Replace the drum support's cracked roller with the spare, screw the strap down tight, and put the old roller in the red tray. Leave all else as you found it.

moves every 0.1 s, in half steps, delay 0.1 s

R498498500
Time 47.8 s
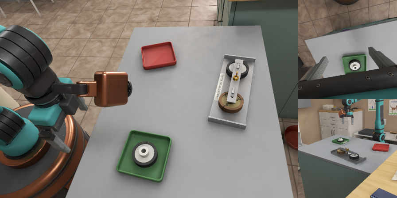C551 R440608318500600500518500598110

R510498506500496500500
R528500514500490500495
R558502528500480500500
R588506541500470500495
R615508553500460500500
R633510561500454500496
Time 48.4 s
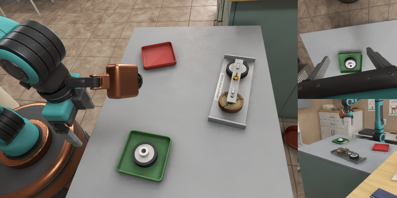C551 R450609322500600500506500600100

R643510565500450500500
R645510567501448498496
R647510568501448498500
R647510568501448498496
R649510568500448500500
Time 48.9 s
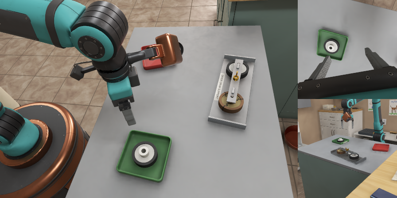C551 R476611334500600500475500597092

R649510566500448500495
R649510566500448500500
R647510566501448498496
R647510568501448498500
R647512566501448498496
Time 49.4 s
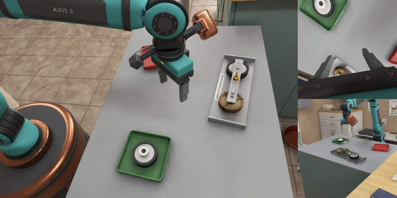C551 R506613348499600499441500581079

R647512566500448500500
R647512566500450500496
R640510564500452500500
R631508560502454500500
R610506548501462498500
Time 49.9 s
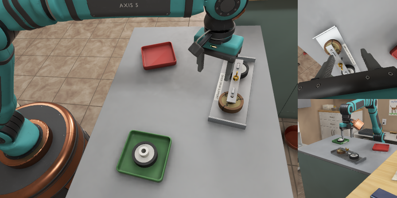C551 R536616361500600499416500555071

R584504536501470498500
R553502523500482498500
R525498511500490500500
R507498504
hold
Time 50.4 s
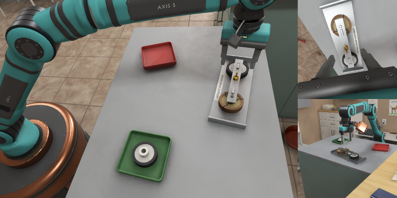C551 R553617369500600500407500537071

hold
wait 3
R497494497
R495492497
hold
hold
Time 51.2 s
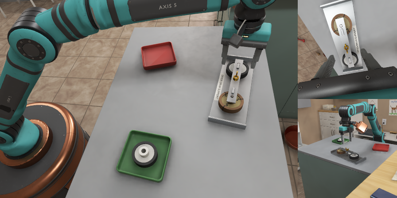C551 R553617369500600500407500537071

hold
hold
R502518500500500500478
R504540499500500500461
R506566499
R506576499500502498486
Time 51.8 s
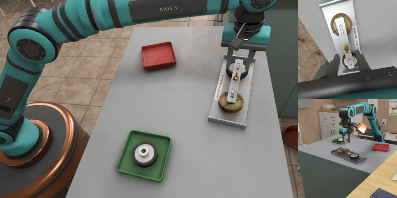C551 R554622369500600500407500537032

R502568500
R500550500
R498528499
R498512499
hold
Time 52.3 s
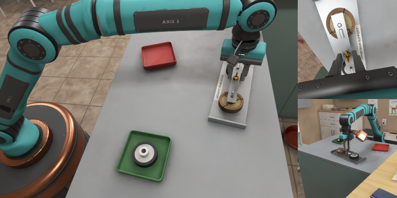C551 R555633369500600500407501537028

hold
R498498499500500500472
hold
hold
hold
R498496499502498500500
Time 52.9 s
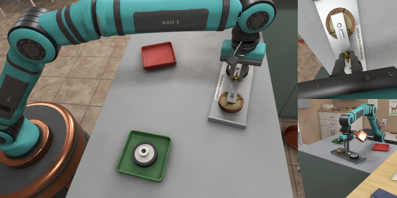C551 R554633369500600500407501537016

R498496500502486500500
R498496499500472500500
R498496499500450500500
R498496499500432500500
R498496499500410500500
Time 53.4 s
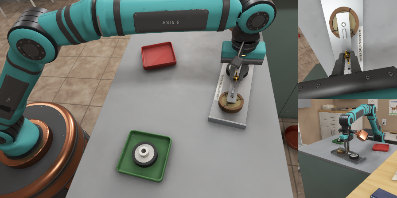C551 R554633369500600500402500521016

R498496499500394500500
R498496499500382500500
R498496499498382500500
R498496499498396500500
R498496499500418500500
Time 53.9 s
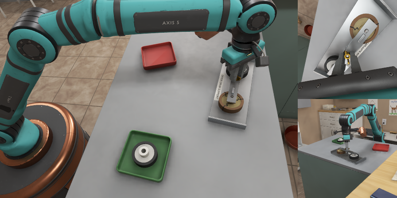C551 R554633369500600500415500448016

R498496499500450500500
R498496499500474500500
hold
hold
hold
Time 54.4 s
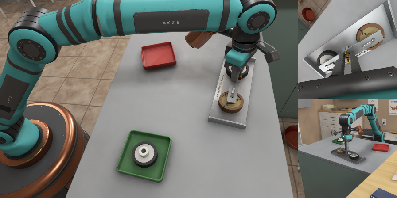C551 R554633369500600500434500425016

hold
R498496499500500500528
hold
hold
hold
R502494500
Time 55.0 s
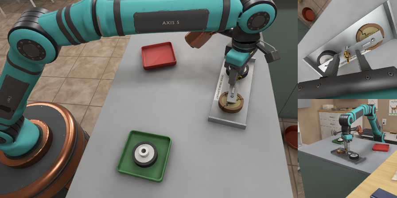C551 R554633369500600500434500425044

R507488503
R518486498500504500500
R531488493500512500500
R539492489500518500500
R542498496500522500500
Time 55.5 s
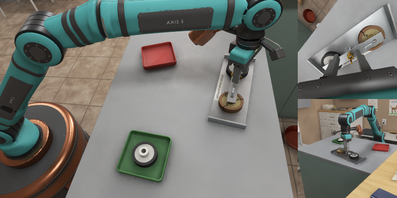C551 R558631368500600500431500428044

R539496507500522498500
R533496519500524498500
R522496526500524498500
R509498531500524500500
R496498534500522500500
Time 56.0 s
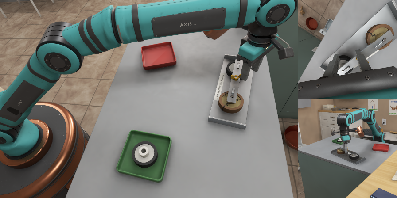C551 R565631371500600500420500440044

R485496534500522500500
R476496530502524500500
R471496525502524500500
R466496514502524500500
R461496499500522500500
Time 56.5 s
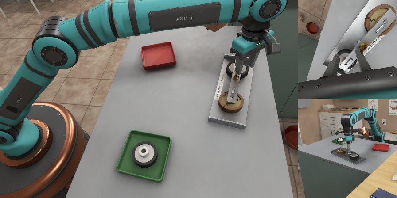C551 R562631377500600500411500454044

R463496484500524500500
R465496471500524500500
R477496462500524500500
R490496455500522500500
R501496452500522500500
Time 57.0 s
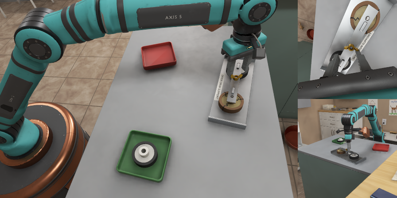C551 R556631373500600500405500469043

R509496449500524500500
R515496451500524500500
R524496462500524500500
R531498476500522500500
R536496487500522500500
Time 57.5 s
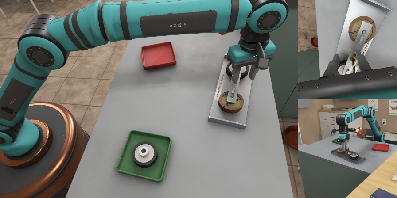C551 R559631365500600500401500485044

R535498500500522500500
R532498513500524498500
R520498526500524498500
R510496533500524498500
R502496536500522500500
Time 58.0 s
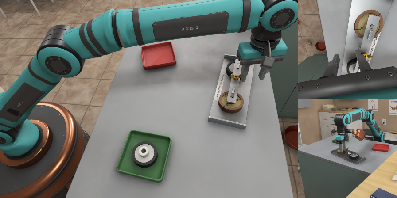C551 R566631367500600500400500503044

R496496538500522500500
R487496534500522500500
R475496524500524500500
R461494511502524500500
R457496502502524500500
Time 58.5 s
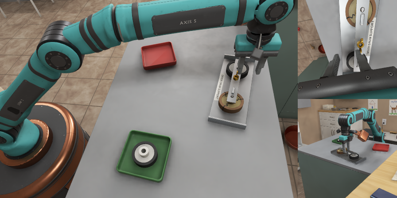C551 R564631373500600500402500518044

R458496489502524500500
R463496474500524500500
R471496462500524500500
R475496453500522500500
R482496451500522500500
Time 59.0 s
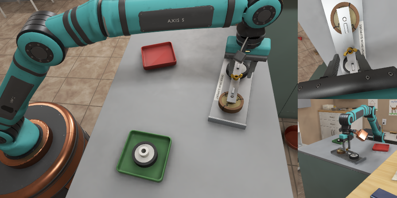C551 R557631369500600500406500534044

R491496453500522500500
R505496458500522500500
R518496463500524500500
R528496471500524500500
R533498484500524500500
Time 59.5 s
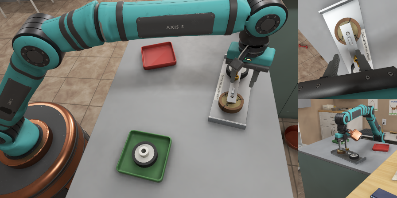C551 R557630361500600500413500549044

R533498501500522498500
R528498516500522498500
R525496527500522498500
R522496532500524500500
R514496534500524500500
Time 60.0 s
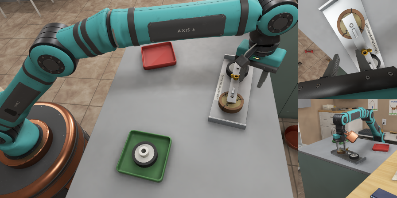C551 R563630362500600500422500562044

R499496533500524500500
R483496531500524500500
R469496528500524500500
R463496519500522500500
R459496508500522498500
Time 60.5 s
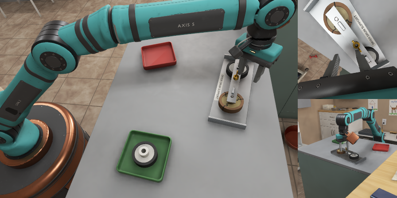C551 R563630368500600500433500575043

R455496492500522500500
R454496480502524500500
R456496471502524500500
R461496466500524500500
R471496462500522500500
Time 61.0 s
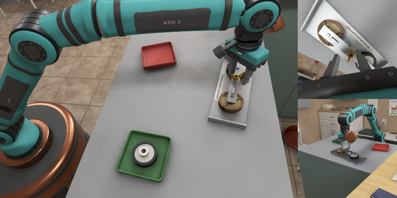C551 R554631366500600500446500584044

R489496460500522500500
R503498458500522500500
R514496462500524500500
R522496472500524500500
R530496487500524500500
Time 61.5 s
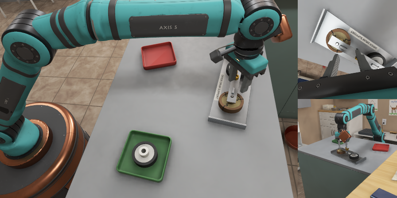C551 R553630359500600500461500592044

R535498500500522500500
R535496508500522500500
R532498513500524498500
R524496523500524498500
R511496530500524498500
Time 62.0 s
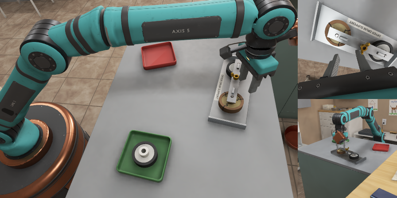C551 R560630359500600500477500597044

R501494539500522500500
R486496538500522500500
R473496533500524500500
R462496523500524500500
R454496513500524500500
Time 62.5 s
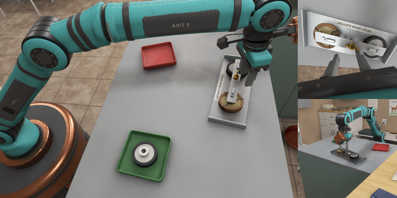C551 R559630365500600500493500600044

R461500509500518500500
R478506513500512500500
R493508514
R503508512
hold
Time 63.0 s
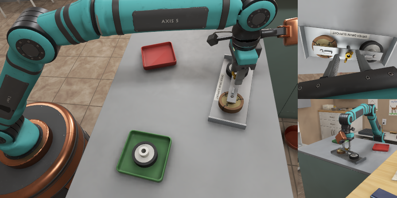C551 R554631368500600500503500600044

hold
hold
R498496499502520500500
R498496499502542500500
R498496499502576500500
R498496499500598500486
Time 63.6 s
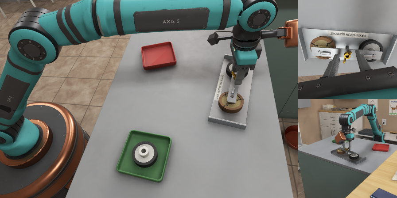C551 R555632369500600500512500599044

R498496499500602500500
R498496499500590500500
R498496499500568500500
R498496499500548500500
R498496499500528500500
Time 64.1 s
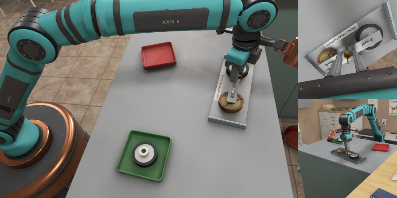C551 R554632369500600501568499573030

hold
hold
R498498499500500500470
hold
hold
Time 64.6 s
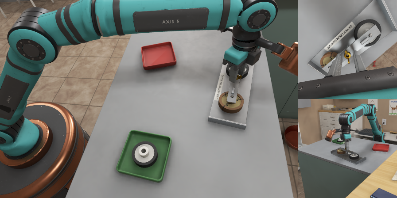C551 R554631369500600501577499564029

hold
R498498499500496500500
R498498499500478500500
R498496499498454500500
R498496499498420499500
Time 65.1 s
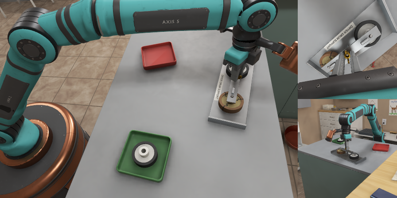C551 R555631369500600501573499569016

R498496499500394498500
R498496499500376498500
R498496499500368500500
R498496499500366500500
R498496499500364500500
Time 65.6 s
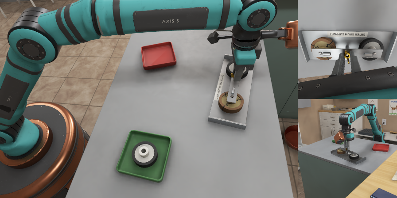C551 R555631369501600500495500600016

R498496499500364500500
R498496499500364500500
R498494499500366500500
R497494497500366500500
R497494497500366500500
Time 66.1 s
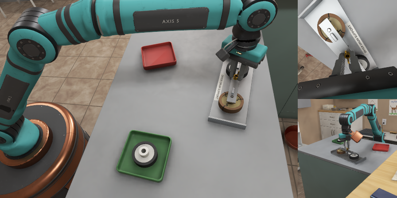C551 R554631369500600500415500553016

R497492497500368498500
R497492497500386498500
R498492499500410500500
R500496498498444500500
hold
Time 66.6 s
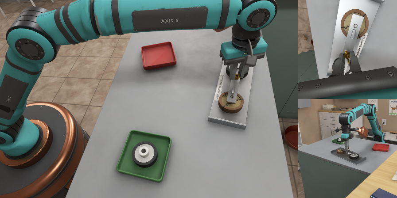C551 R554631368501600501401501484016

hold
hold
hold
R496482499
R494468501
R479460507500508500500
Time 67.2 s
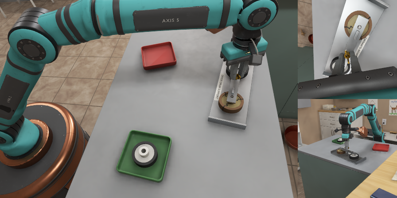C551 R555630369500600500403500477016

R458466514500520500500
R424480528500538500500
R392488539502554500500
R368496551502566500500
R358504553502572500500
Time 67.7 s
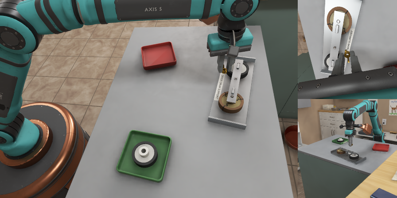C551 R542625373500600500400500499016

R374520550500564500500
R396538539500552500500
R432562524500532502500
R460582513
R483584506
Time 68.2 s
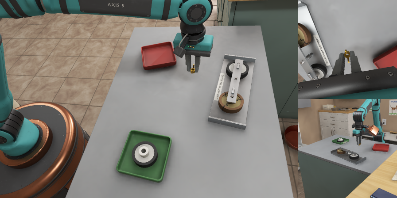C551 R521632382501600500407501536016

R492574502
R496550501
R498534500
hold
R498508499
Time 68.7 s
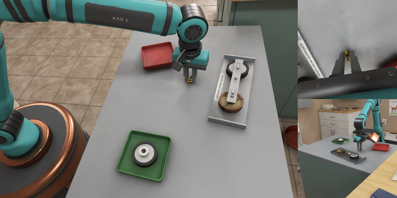C551 R520645383500600500407500537016

hold
R498506499
hold
hold
R498498499
hold
hold
hold
R498496499
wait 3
R498496499500500500516
hold
hold
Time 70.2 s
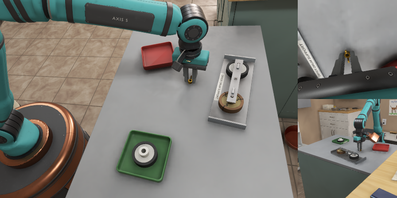C551 R520645382500600500407500537032

hold
R498494500
R498482500
R500462498
R505428495
R516402490501500498503
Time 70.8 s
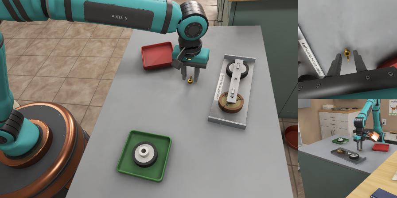C551 R520642383500600500407500537032

R541394482
R567408472500500500503
R601436458500500500500
R624460449500500500503
R630478443
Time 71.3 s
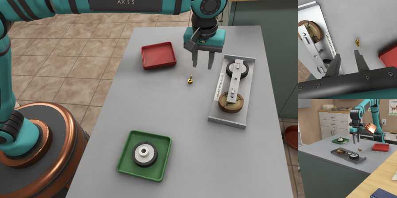C551 R532624378500600500407500537041

R623486447
R599492456
R571494469
R539496481
hold
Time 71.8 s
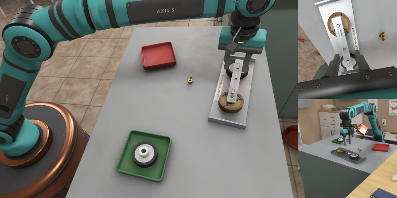C551 R553622369500600501407500537041

hold
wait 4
R500498500
hold
hold
hold
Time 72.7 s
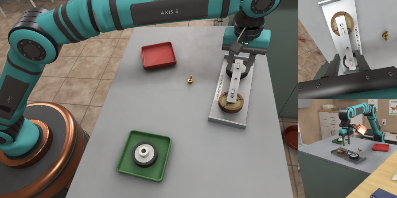C551 R555622369501600500407500537041

R498498499
R496512499
R496530501
R496546501498500500500
R498554500499500502496
R498552499
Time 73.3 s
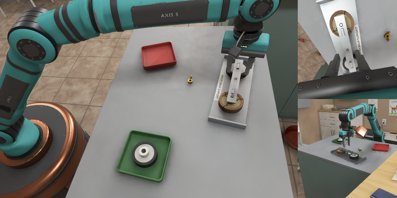C551 R554626369501600500407500537041

R498540499
R498524499
hold
hold
hold
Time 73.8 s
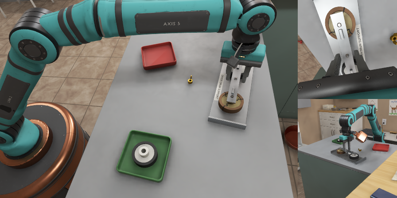C551 R555634369500600500407500537037

hold
hold
hold
R498496499500500498463
hold
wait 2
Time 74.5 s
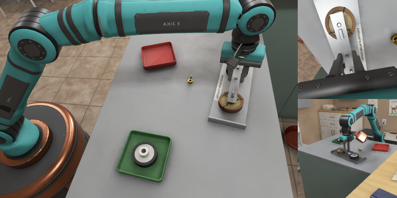C551 R555634369500600499407500537026

R498488499
R498476499
R496462499
R496450501
R485450506
R466460512
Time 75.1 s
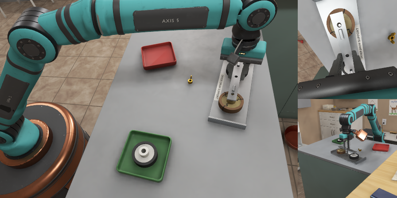C551 R554630369500600499407500537026

R436474523
R405486534
R393502541
R398524538
R423552530
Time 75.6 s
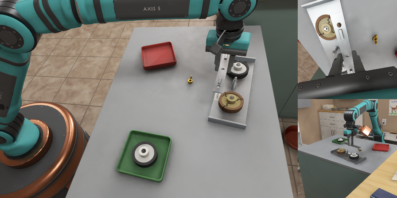C551 R542626374501600499407501537026

R453580517
R475588508
R490578502
R496558499
R496538499
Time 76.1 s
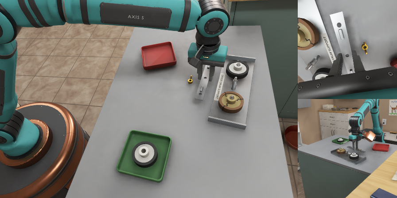C551 R532641378500600499407500537026

R498522499
R498510499
hold
hold
hold
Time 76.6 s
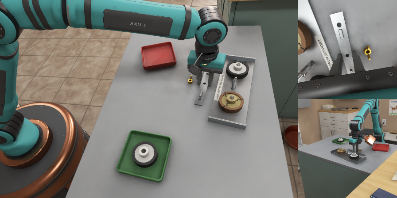C551 R532646378500600499407500537026

R498498499502500500512
hold
hold
hold
R498494500
R498476500
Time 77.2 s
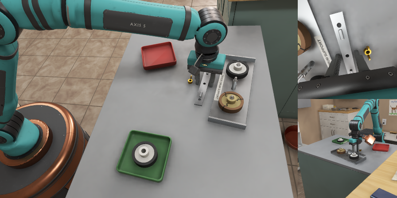C551 R532647378500600500407500537038

R500452498
R502426489500502500500
R505412478500506500508
R508422473503526493500
R510446471507548486516
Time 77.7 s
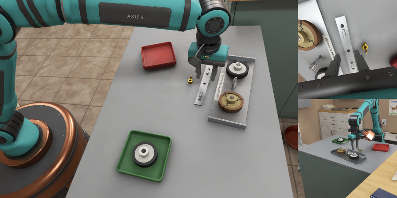C551 R532636376500600500408500539046

R512466471511568477500
R513478466513578474509
R516484461512584473500
R517486457512584473509
R518490455512586471500
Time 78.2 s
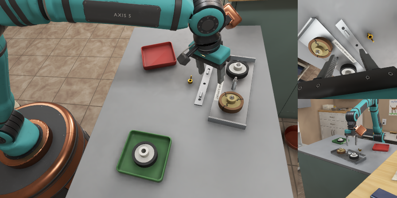C551 R535630370516599503438508578072

R519490450512584471509
R519490448512586471500
R518492446512584473507
R517492449510580473500
R514492454511574475503
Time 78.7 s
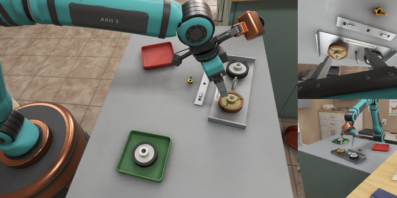C551 R540628360535594496494506600089

R510492463508558480500
R506494474505544485500
R505496485502524491500
hold
hold
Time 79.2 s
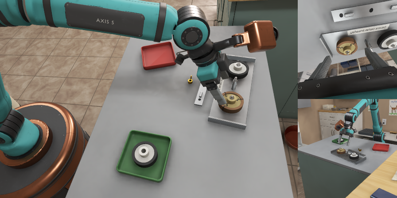C551 R542628353543589487530500595092

R498498499
hold
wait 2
R505514497500502500497
R515532492
R526554490
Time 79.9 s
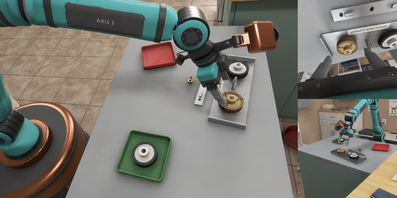C551 R542629353543589486530500595089

R532564488500500500496
R528558489
R521546491
R511526493
hold
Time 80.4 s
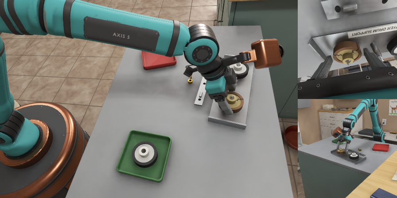C551 R548640351543589486530500595085

hold
R500498500
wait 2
R498498500500500500460
R498498500500500500460
R498498499500500500460
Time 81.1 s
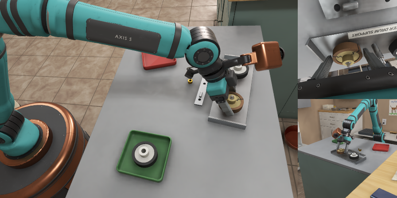C551 R548641351543589486530500595073

R498498499500500500490
R498486499502500500490
R498468500500500500490
R498444500
R498428500
R496424501
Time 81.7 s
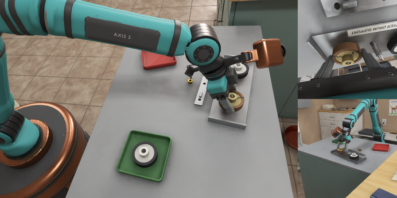C551 R548638351543589486530500595073

R495426503
R482438519501496498500
R462456542500490498500
R439474574500482498500
R417488601500476500500
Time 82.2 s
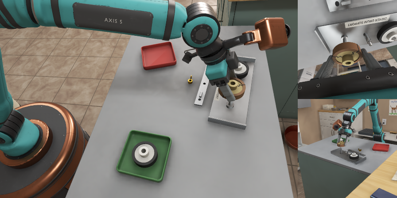C551 R546625353543589487529500596073

R399494622500472502500
R391496632502470501500
R388498635502470501500
R388498637502470500500
R386498635502468500500
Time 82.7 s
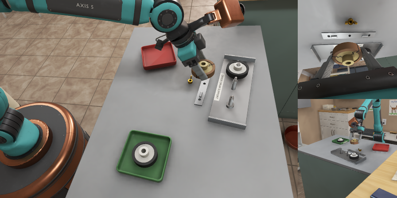C551 R527624377545589495510500599073

R386498637500468500500
R386498635500468502500
R388498635500470502500
R394502627502470501500
R405510612502472501500
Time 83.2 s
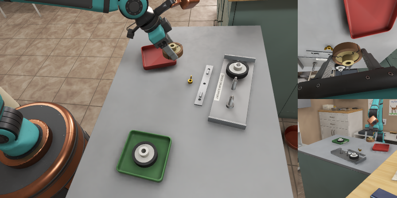C551 R505624404545589504489501599073

R427522585502478501500
R453536554
R476536528
R490524511
hold
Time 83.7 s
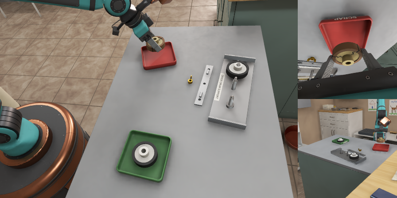C551 R491629421544589511475500597073

hold
hold
R502516501
R505536503500500498500
R505556503
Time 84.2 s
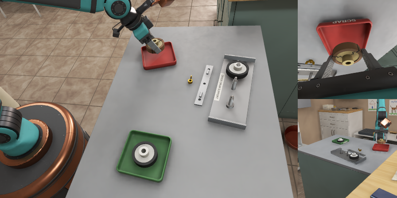C551 R491632422544589511475500597073

R502562501
R500554500
R500540500
R500520498
R498508499
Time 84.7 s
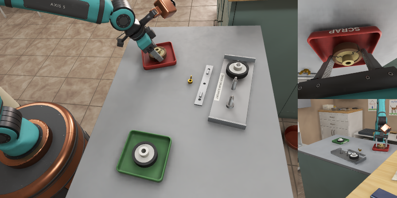C551 R492643422544589511475500597073

hold
hold
hold
R498498499500500500513
hold
hold
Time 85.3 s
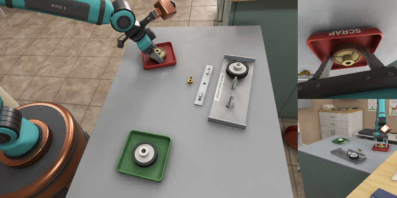C551 R492644422544589511475500597086

hold
R498494499
R491478496
R480458494
R464426486
R449402475
R445398449500506500500
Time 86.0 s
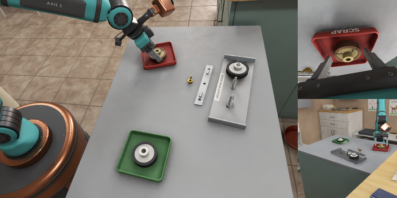C551 R490639421544589511475500597086

R446410420500512500500
R457440385500518500500
R466466356500524500500
R475484339500526500500
R479492330500528500500
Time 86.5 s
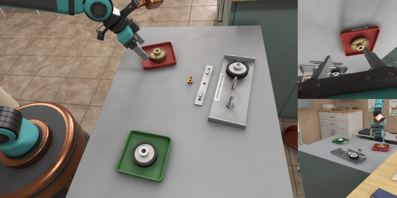C551 R480623401545589507485500599086

R479496328500528500500
R478498326498530500503
R479498328498530500500
R479500328498530500500
R479498328498528500500
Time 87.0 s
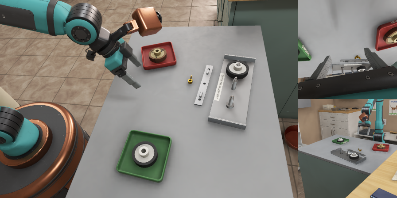C551 R476623371545589499503499600089

R478498326498528500500
R478498326498528500500
R480500328498530500500
R486510341498528500500
R492520358498526500500
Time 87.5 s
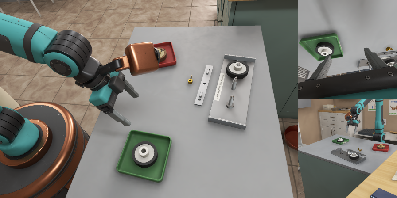C551 R472623336544589491522499597089

R503530397498518500500
R509532434
R511526469
hold
hold
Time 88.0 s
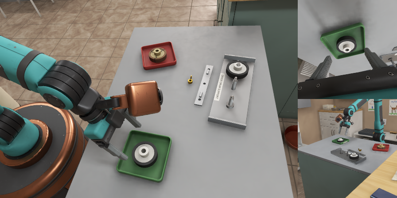C551 R472628316542589485534499594089

hold
hold
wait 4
R506516499
R514536497
R523560493
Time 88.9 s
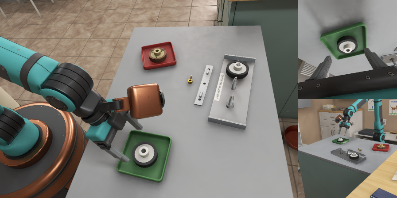C551 R473629315542589485534500594089

R529572491500500500496
R529564491
R521552493
R511528495500500500500
R504512499
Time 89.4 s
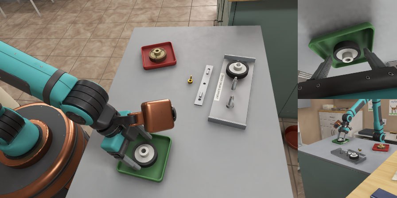C551 R478642313542589485534500594085

hold
hold
R498498500500500500460
R498498500500500500460
R498498500500500500460
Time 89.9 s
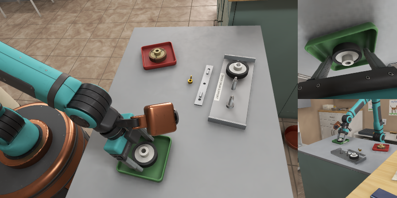C551 R479644313542589485534500594075

R498498500500500500490
R500494500500500500490
R500476500500500500490
R500452502
R505420505
R512398509
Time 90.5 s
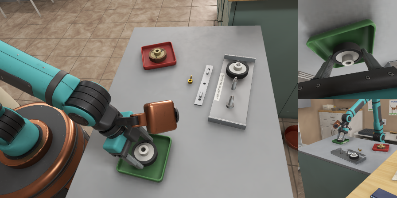C551 R479640313542589485534500594073

R538402522
R564420536
R599450555500498500500
R625474569
R642490580500496500500
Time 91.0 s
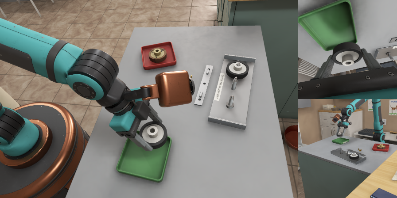C551 R491624319542590485534500594073

R649496582
R649496584
R649496582500498498500
R649496582
R647498583501496498500
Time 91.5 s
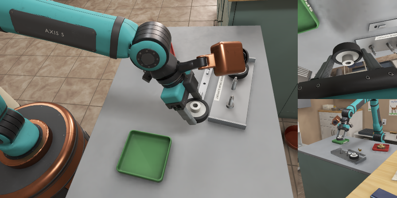C551 R521624336541590485532501595073

R637500577501496498500
R621506568
R590516551
R557524532
R526520516
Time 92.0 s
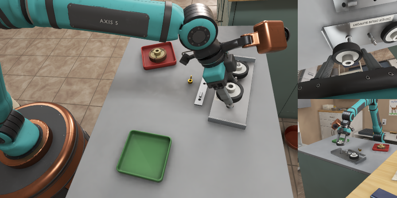C551 R547626351542590487530500595073

hold
hold
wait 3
R497496497
hold
hold
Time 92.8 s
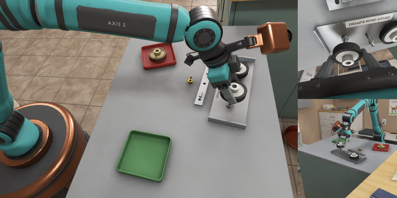C551 R548628351543590487530500595073

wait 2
R498500499
R500504498
R500508498
R500510500
R498510500
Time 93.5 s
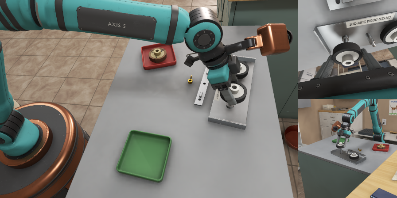C551 R548629351543589487530500595073

R498510500
R498510499
R498512499
R498512499
R498512500
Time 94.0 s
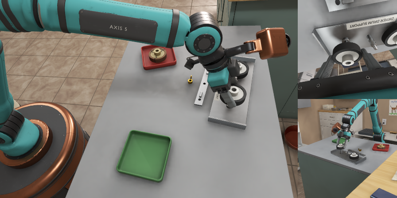C551 R548632351543589487530500595073

R498512500
R498512500
R498514499
R498512499
R498512499
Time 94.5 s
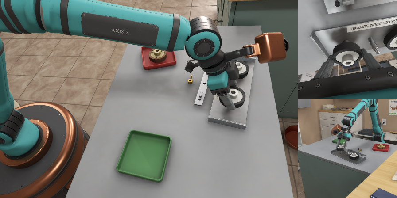C551 R548635351543589487530500595073

R498512499
R498512499
R498512499
R498512499
R498512499
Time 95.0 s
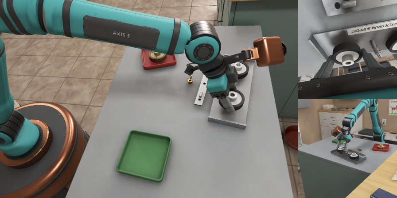C551 R548638351543589487530500595073

R498512499
R498510499
R498508499
R498506499
hold
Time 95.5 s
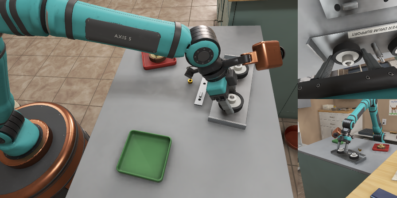C551 R548641351543589487530500595073

hold
hold
R498496499
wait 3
R498498499500500500513
hold
hold
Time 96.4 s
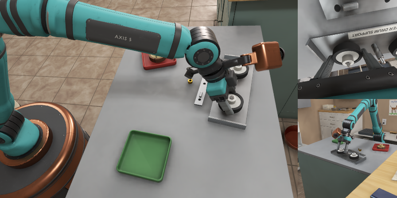C551 R548641351543589487530500595085

hold
R498490500
R492476502
R485456506
R476430510
R471420515500496500497
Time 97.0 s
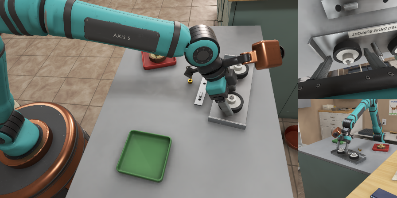C551 R547639351543589487530500595086

R472430519497486503500
R475452524496472509491
R481476531493452516500
R480486538490436521494
R479494544489426523500
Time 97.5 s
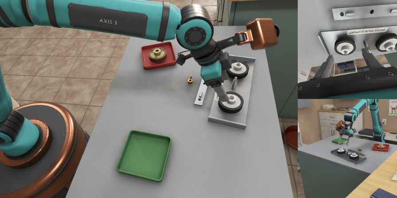C551 R542627355541591490518503598076

R478498546489422523493
R476502549489422525500
R476504549489420525493
R474504549489420525500
R476504547489420525493
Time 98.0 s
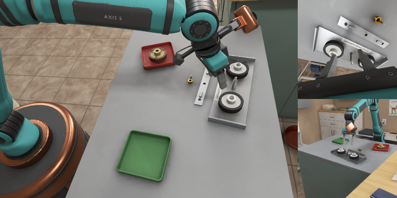C551 R538627364527596500464510593056

R475502545489420525500
R475502545489422525495
R477502540489428525500
R480502536491436523500
R484500526494452518500
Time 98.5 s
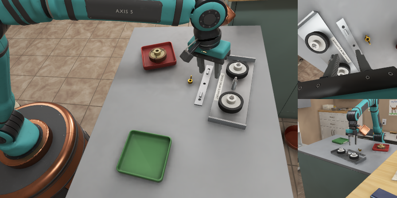C551 R534629374509600502419506558044

R488498517494466512500
R492498510497482507500
R497496503499492502497
R498496500500498500497
hold
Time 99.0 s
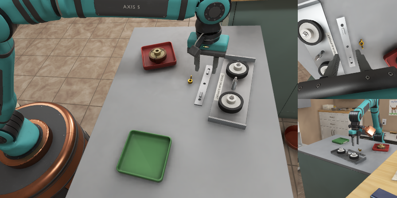C551 R532629378500600500407500537042

hold
hold
hold
R500512498
R498530499
R498554499502500501500
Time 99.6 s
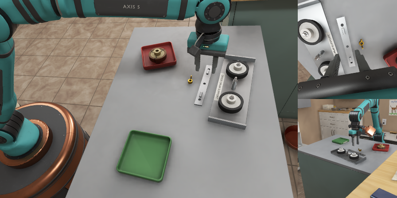C551 R532629378501600500407501537041

R498568499
R498568499
R500560498500500500496
R498544500
R498532500
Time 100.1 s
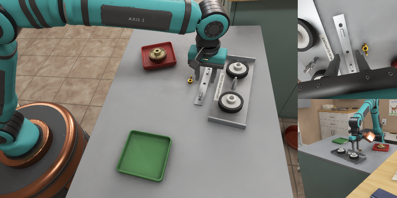C551 R532642378500600500407499537037

R498518500
R498508499
hold
hold
hold
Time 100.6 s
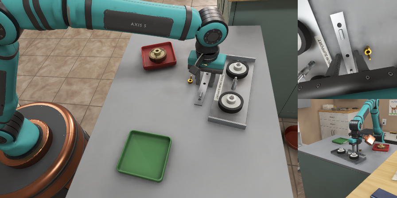C551 R532646378500600500407500537037

hold
hold
R498496499500500500463
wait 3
R498488500
R498472500
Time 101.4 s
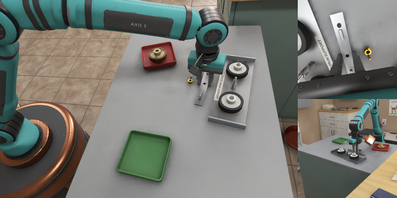C551 R532646378500600500407500537026

R500446498
R501418498
R509404494
R524404488
R548424477
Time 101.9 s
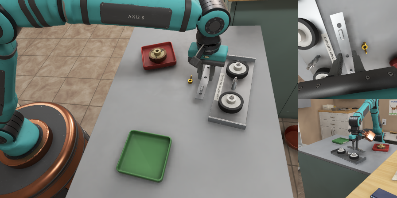C551 R532636378500600500407500537026

R576450466
R593476460
R597492459
R582504464
R556514475
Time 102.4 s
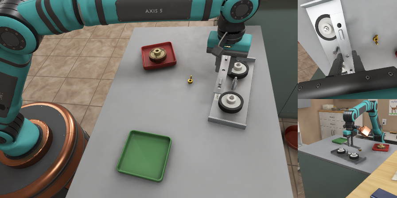C551 R547627372499600500407499537026

R531516485
R513510493
hold
hold
hold
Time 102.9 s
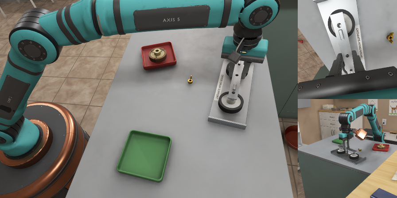C551 R555630368500600500407500537026

hold
R496500501
R496502501
R496506501501500498500
R496506501
R498508499
R498506499
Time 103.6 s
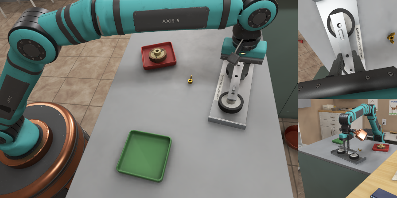C551 R554631369500600500407500537026

R498508499
R498510499
R498508500
R498508500
R498506500
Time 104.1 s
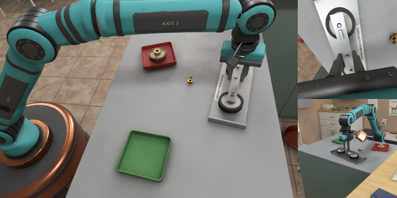C551 R554634369501600501407500537026

R498504499
R498500499500500500500
hold
hold
R498496499
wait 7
R498496499500500500512
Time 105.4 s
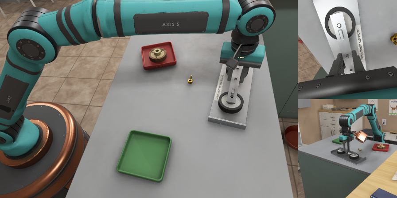C551 R554634369500600501407500537026

hold
hold
hold
R498494500
R498478500
R494462501
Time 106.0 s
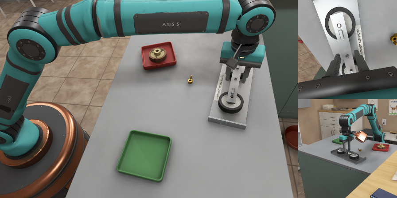C551 R554634369500600500407500537038

R482450504
R462450513
R430462527
R400476540
R374486550
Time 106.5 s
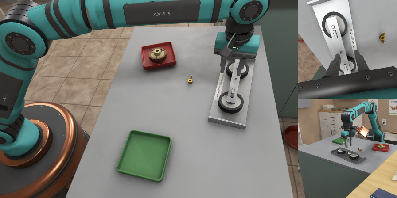C551 R548626371500600500407500537038

R361494555500500500497
R369502553
R391512544
R426526527
R459534516
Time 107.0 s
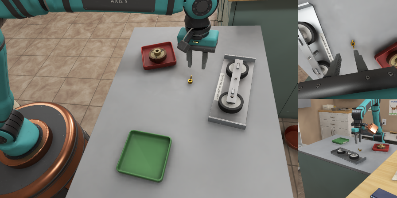C551 R523627381501600500407501537035

R481526506
R492514502
hold
hold
hold
R498516499
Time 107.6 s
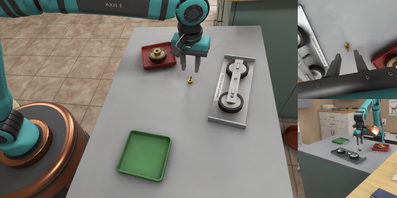C551 R520631383500600500407500537035

R497536497500498500497
R499560496
R499570496500498500494
R499566496
R498552499
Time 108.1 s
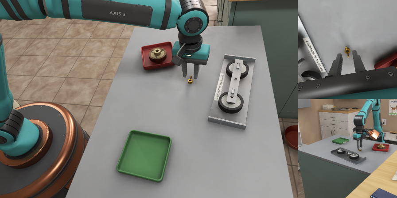C551 R520641383500600500407500536028

R498528499
hold
R498500499
hold
hold
R498498499500500500472
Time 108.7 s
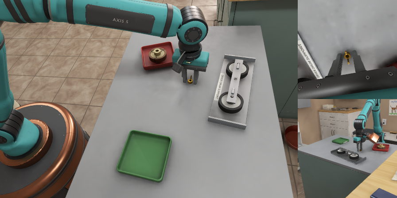C551 R520646382500600500407500536028

hold
hold
hold
R500486500
R500466500
R503434497
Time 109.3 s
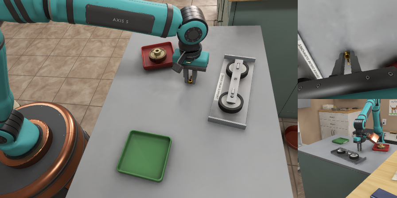C551 R520646382500600500407500536016

R507404494
R525394486
R554404477
R588432463
R620462452
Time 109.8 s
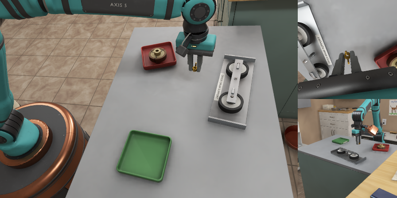C551 R525628380500600500407500536016

R635484444
R636496442
R614508451
R580516465
R546520479
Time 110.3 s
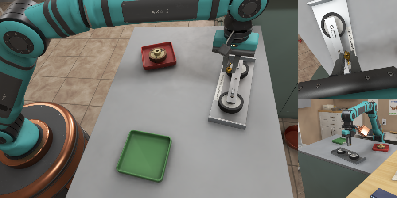C551 R550626370499600501407499536016

R520514489
hold
hold
hold
R500504498
R500512498500500498500
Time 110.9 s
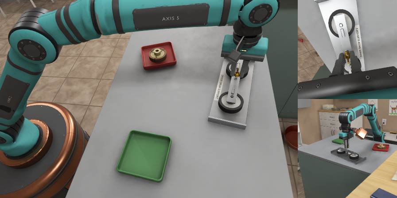C551 R554628369500600500407500536016

R498516499
R498514500
R496510501
R498508500
R498506499
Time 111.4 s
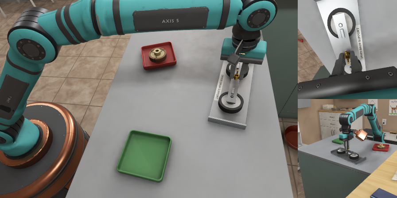C551 R554631369501600500407501536016

R500504498
hold
R500502498
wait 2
R500502498500522500500
R500502498500546500500
R500502498500580500500
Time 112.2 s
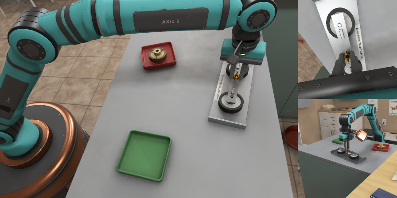C551 R554632369500600500409500540016

R500502498500606500500
R500502498500624500500
R500502498500632498500
R498502499500636498500
R498502499500636498500
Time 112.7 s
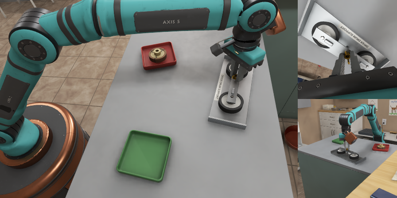C551 R554632369500600500462500592016

R498500499500636498500
R498500499500636500500
R498498500500636500500
R498496500500632500500
R500494500500614500500
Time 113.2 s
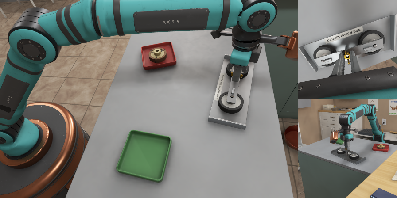C551 R554632369500600500553500585016

R500494500500590500500
R500494500500556500500
hold
hold
hold
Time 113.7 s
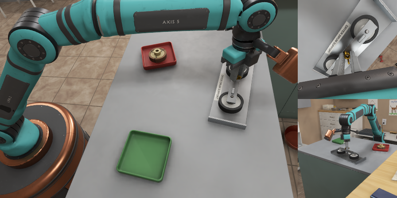C551 R554632369500600500588500548016

hold
R498496499
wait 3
R498496500500500500528
hold
hold
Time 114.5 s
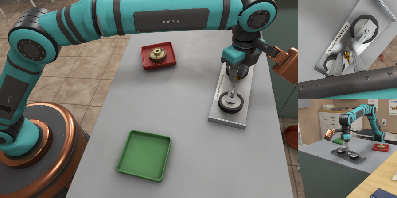C551 R554632369500600500588500548036

R498498499
hold
R497492495
R495486489
R498486476500494498500
R500490463500486498500
R496494456500478498500
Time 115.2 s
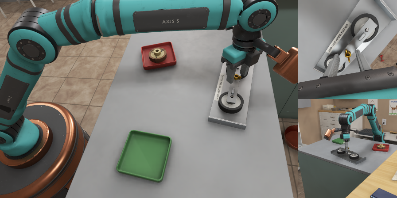C551 R554631367500600500587500548044

R488496456500476500500
R477496462500476500500
R470496470500476500500
R466498485500476500500
R465498500500476500500
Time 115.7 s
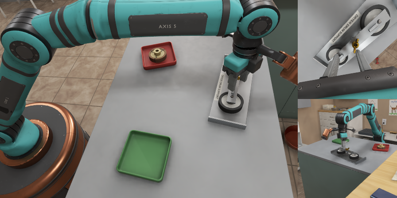C551 R552630360501600500579500562044

R464498514500476500500
R468498522500476500500
R473498527500476500500
R481496531500476500500
R496498534500476500500
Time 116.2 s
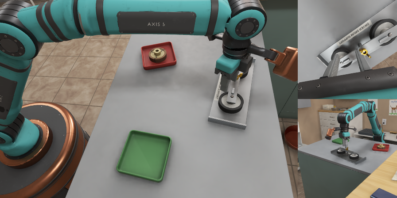C551 R546631361501600500567500574044

R510498535500476500500
R523498529500476500500
R534498521500476500500
R539498509500476500500
R542498494502476500500
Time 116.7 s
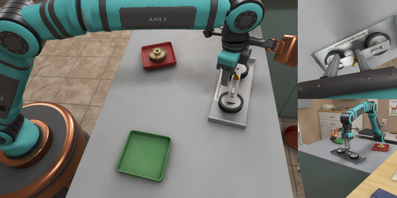C551 R548631367500600499554500584043

R543496484502476500500
R542496476502476500500
R536498471500476500500
R525498465500476500500
R509496459500476498500
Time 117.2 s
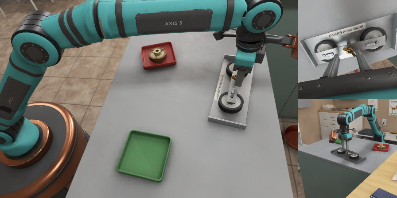C551 R557631365500600500538500592044

R498496455500476498500
R485496462500476498500
R475496473500476500500
R466498485500476500500
R460498497500476500500
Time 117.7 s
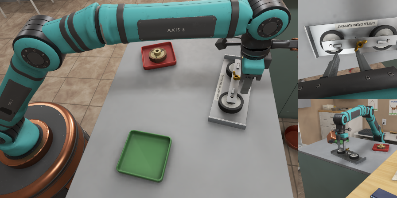C551 R557631358501600500522500598044

R460498505500476500500
R461496511500476500500
R472498519500476500500
R482496529500476500500
R496498538500476500500
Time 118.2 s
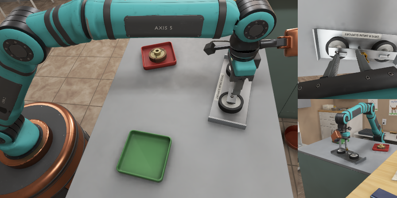C551 R550631359501600500505500600044

R508498541500476500500
R519498537500476500500
R531498526500476500500
R541498517500476500500
R546498512500476500500
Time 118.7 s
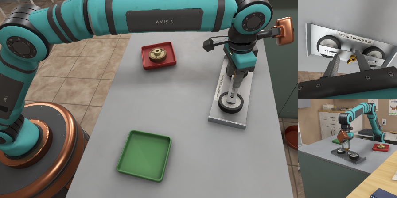C551 R552631366501600500488500599044

R548498503502476500500
R544498494502476500500
R534498480500476500500
R526496469500476500500
R514496464500476500500
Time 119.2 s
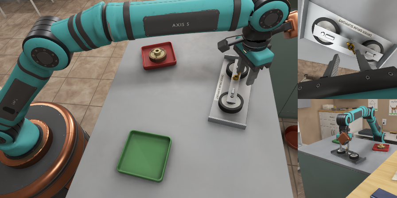C551 R561631366500600500471500596044

R501496461500476500500
R486498464500476500500
R475498471500476500500
R466498479500476500500
R463496484500476498500
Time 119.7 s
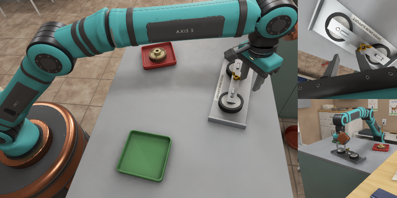C551 R562631360500600500455500590044

R464496494500476498500
R464496506500476500500
R471496523500476500500
R477498532500476500500
R489496540500476500500
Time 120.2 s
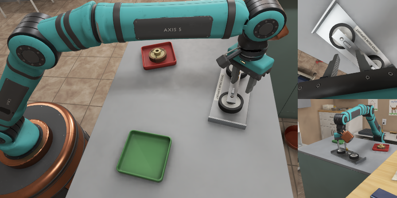C551 R555631359501600500441500581043

R503496540500476500500
R518498541500476502500
R528500539500476500500
R533498535500476500500
R536498531500476500500
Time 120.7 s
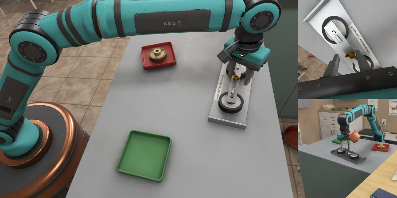C551 R556631366500600500428500570044

R538498514500476500500
R538498497502476500500
R535498484502476500500
R529496473502476500500
R515498468500476500500
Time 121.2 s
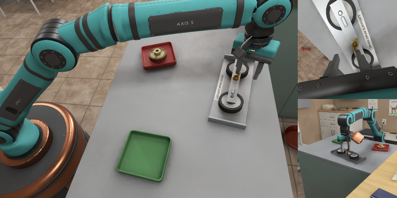C551 R564631370500600500417500556044

R500496465500476498500
R487496464500476498500
R481496463500476500500
R476496469500476500500
R470498478500476500500
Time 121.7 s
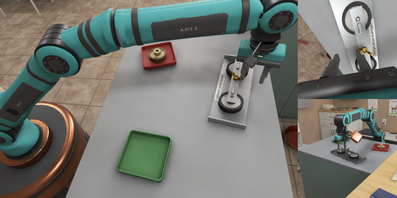C551 R565631364501600500409501541044

R464496494500476500500
R459496508500476500500
R464496521498476500500
R470496532498476500500
R483496541500476500500
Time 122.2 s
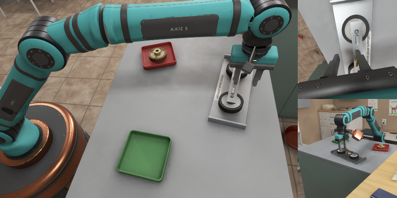C551 R559632362501600500403501525043

R492498545500476500500
R493504532500482502500
R486508518
R484508502
R486504495
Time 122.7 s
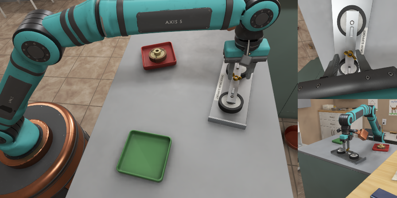C551 R556632369500600500401500511044

hold
hold
hold
R498496500501482498500
R498496500501460498500
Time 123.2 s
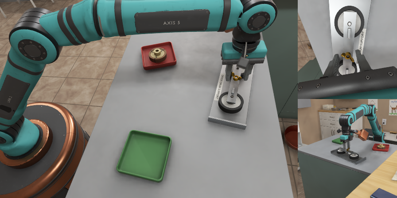C551 R555633369500600500401500510044

R498496500501428498500
R498498499500408500486
R498498499500404500500
R498498499498416500500
R496496501500436500500
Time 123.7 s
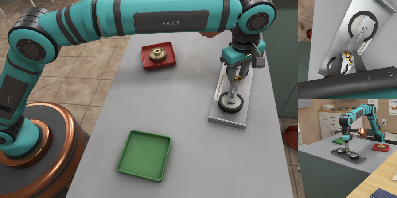C551 R555633369501600501409501459030

R496496501500456500500
R498496500500474500500
R498498499
hold
R498498499500500500470
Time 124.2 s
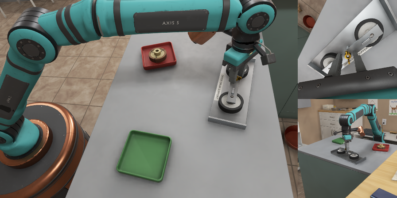C551 R555633369501600501422501437030

hold
hold
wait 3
R498496500500524500500
R498496500500550500500
R498496500500586500500
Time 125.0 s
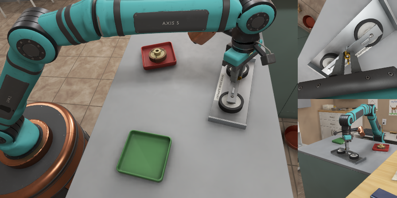C551 R555633369501600501421501439016

R498496499500610500500
R498496499502612500500
R498496499502600500500
R498496499502580500500
R498496500502566500500
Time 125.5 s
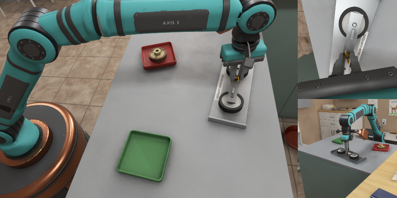C551 R555633369500600500400500501016

R498496500502558500500
R498496500500554500500
R498496500500552500500
R498496499500552500500
R498496499500552500500
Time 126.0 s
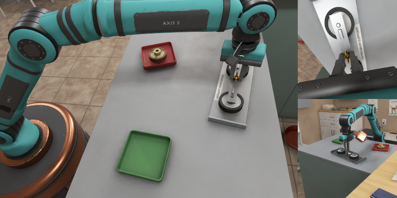C551 R555633369500600500410500543016

R498496499502552500500
R498496499500552500500
R498496499500552500500
R498496499500552500500
R498496499500552500500
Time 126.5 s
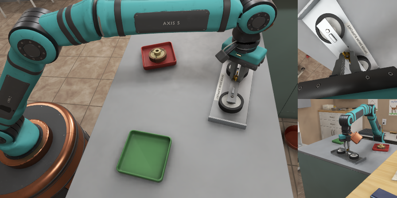C551 R555633369500600500431500573015

R498496500500554498500
R498496500500554498500
R498496500500554500500
R498496500502552500500
R498496499502544500500
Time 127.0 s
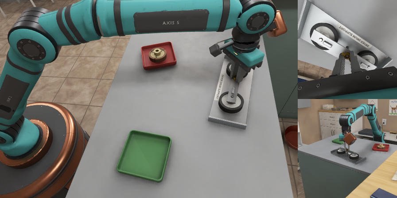C551 R555633369501600500462500592015

R498496499500534500500
R498496499500526500500
R498496499500498500500
hold
hold
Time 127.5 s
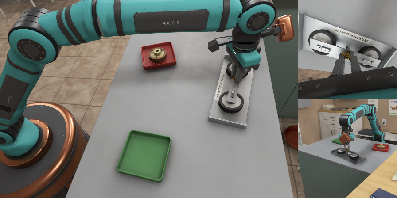C551 R555633369500600500481500598016

hold
hold
R498496500500500500529
hold
hold
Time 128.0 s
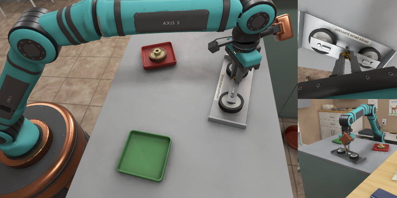C551 R555633369500600500477500597018

R498498499
R498496499500498500504
R498480499
R498458499500500498510
R489428498501500496500
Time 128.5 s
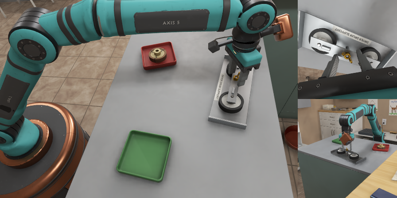C551 R555633369500600500476500597048

R479404499500500492515
R461398499500500482500
R442406499499500467500
R428414500500500457512
R418418501501500451500
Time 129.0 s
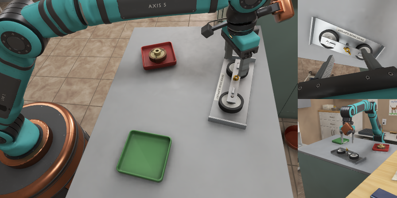C551 R549615369512599500477503597083

R418424501499500451505
R428436500499500459500
R447452500499500471500
R469474499500500484500
hold
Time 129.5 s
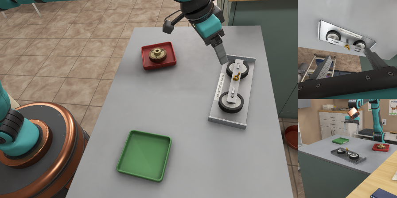C551 R535602369538592500478509597090

hold
hold
hold
hold
hold
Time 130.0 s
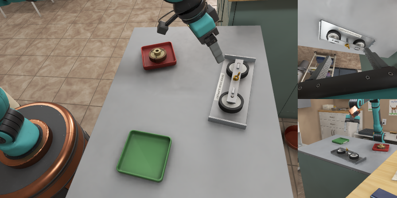C551 R534602369541591500479510597090

R498496500
hold
hold
hold
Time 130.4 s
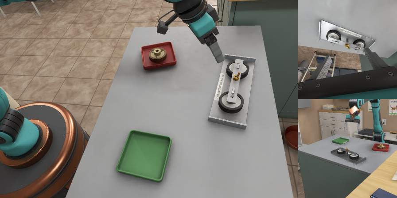C551 R534601369541591500479510597090

R498496499
done
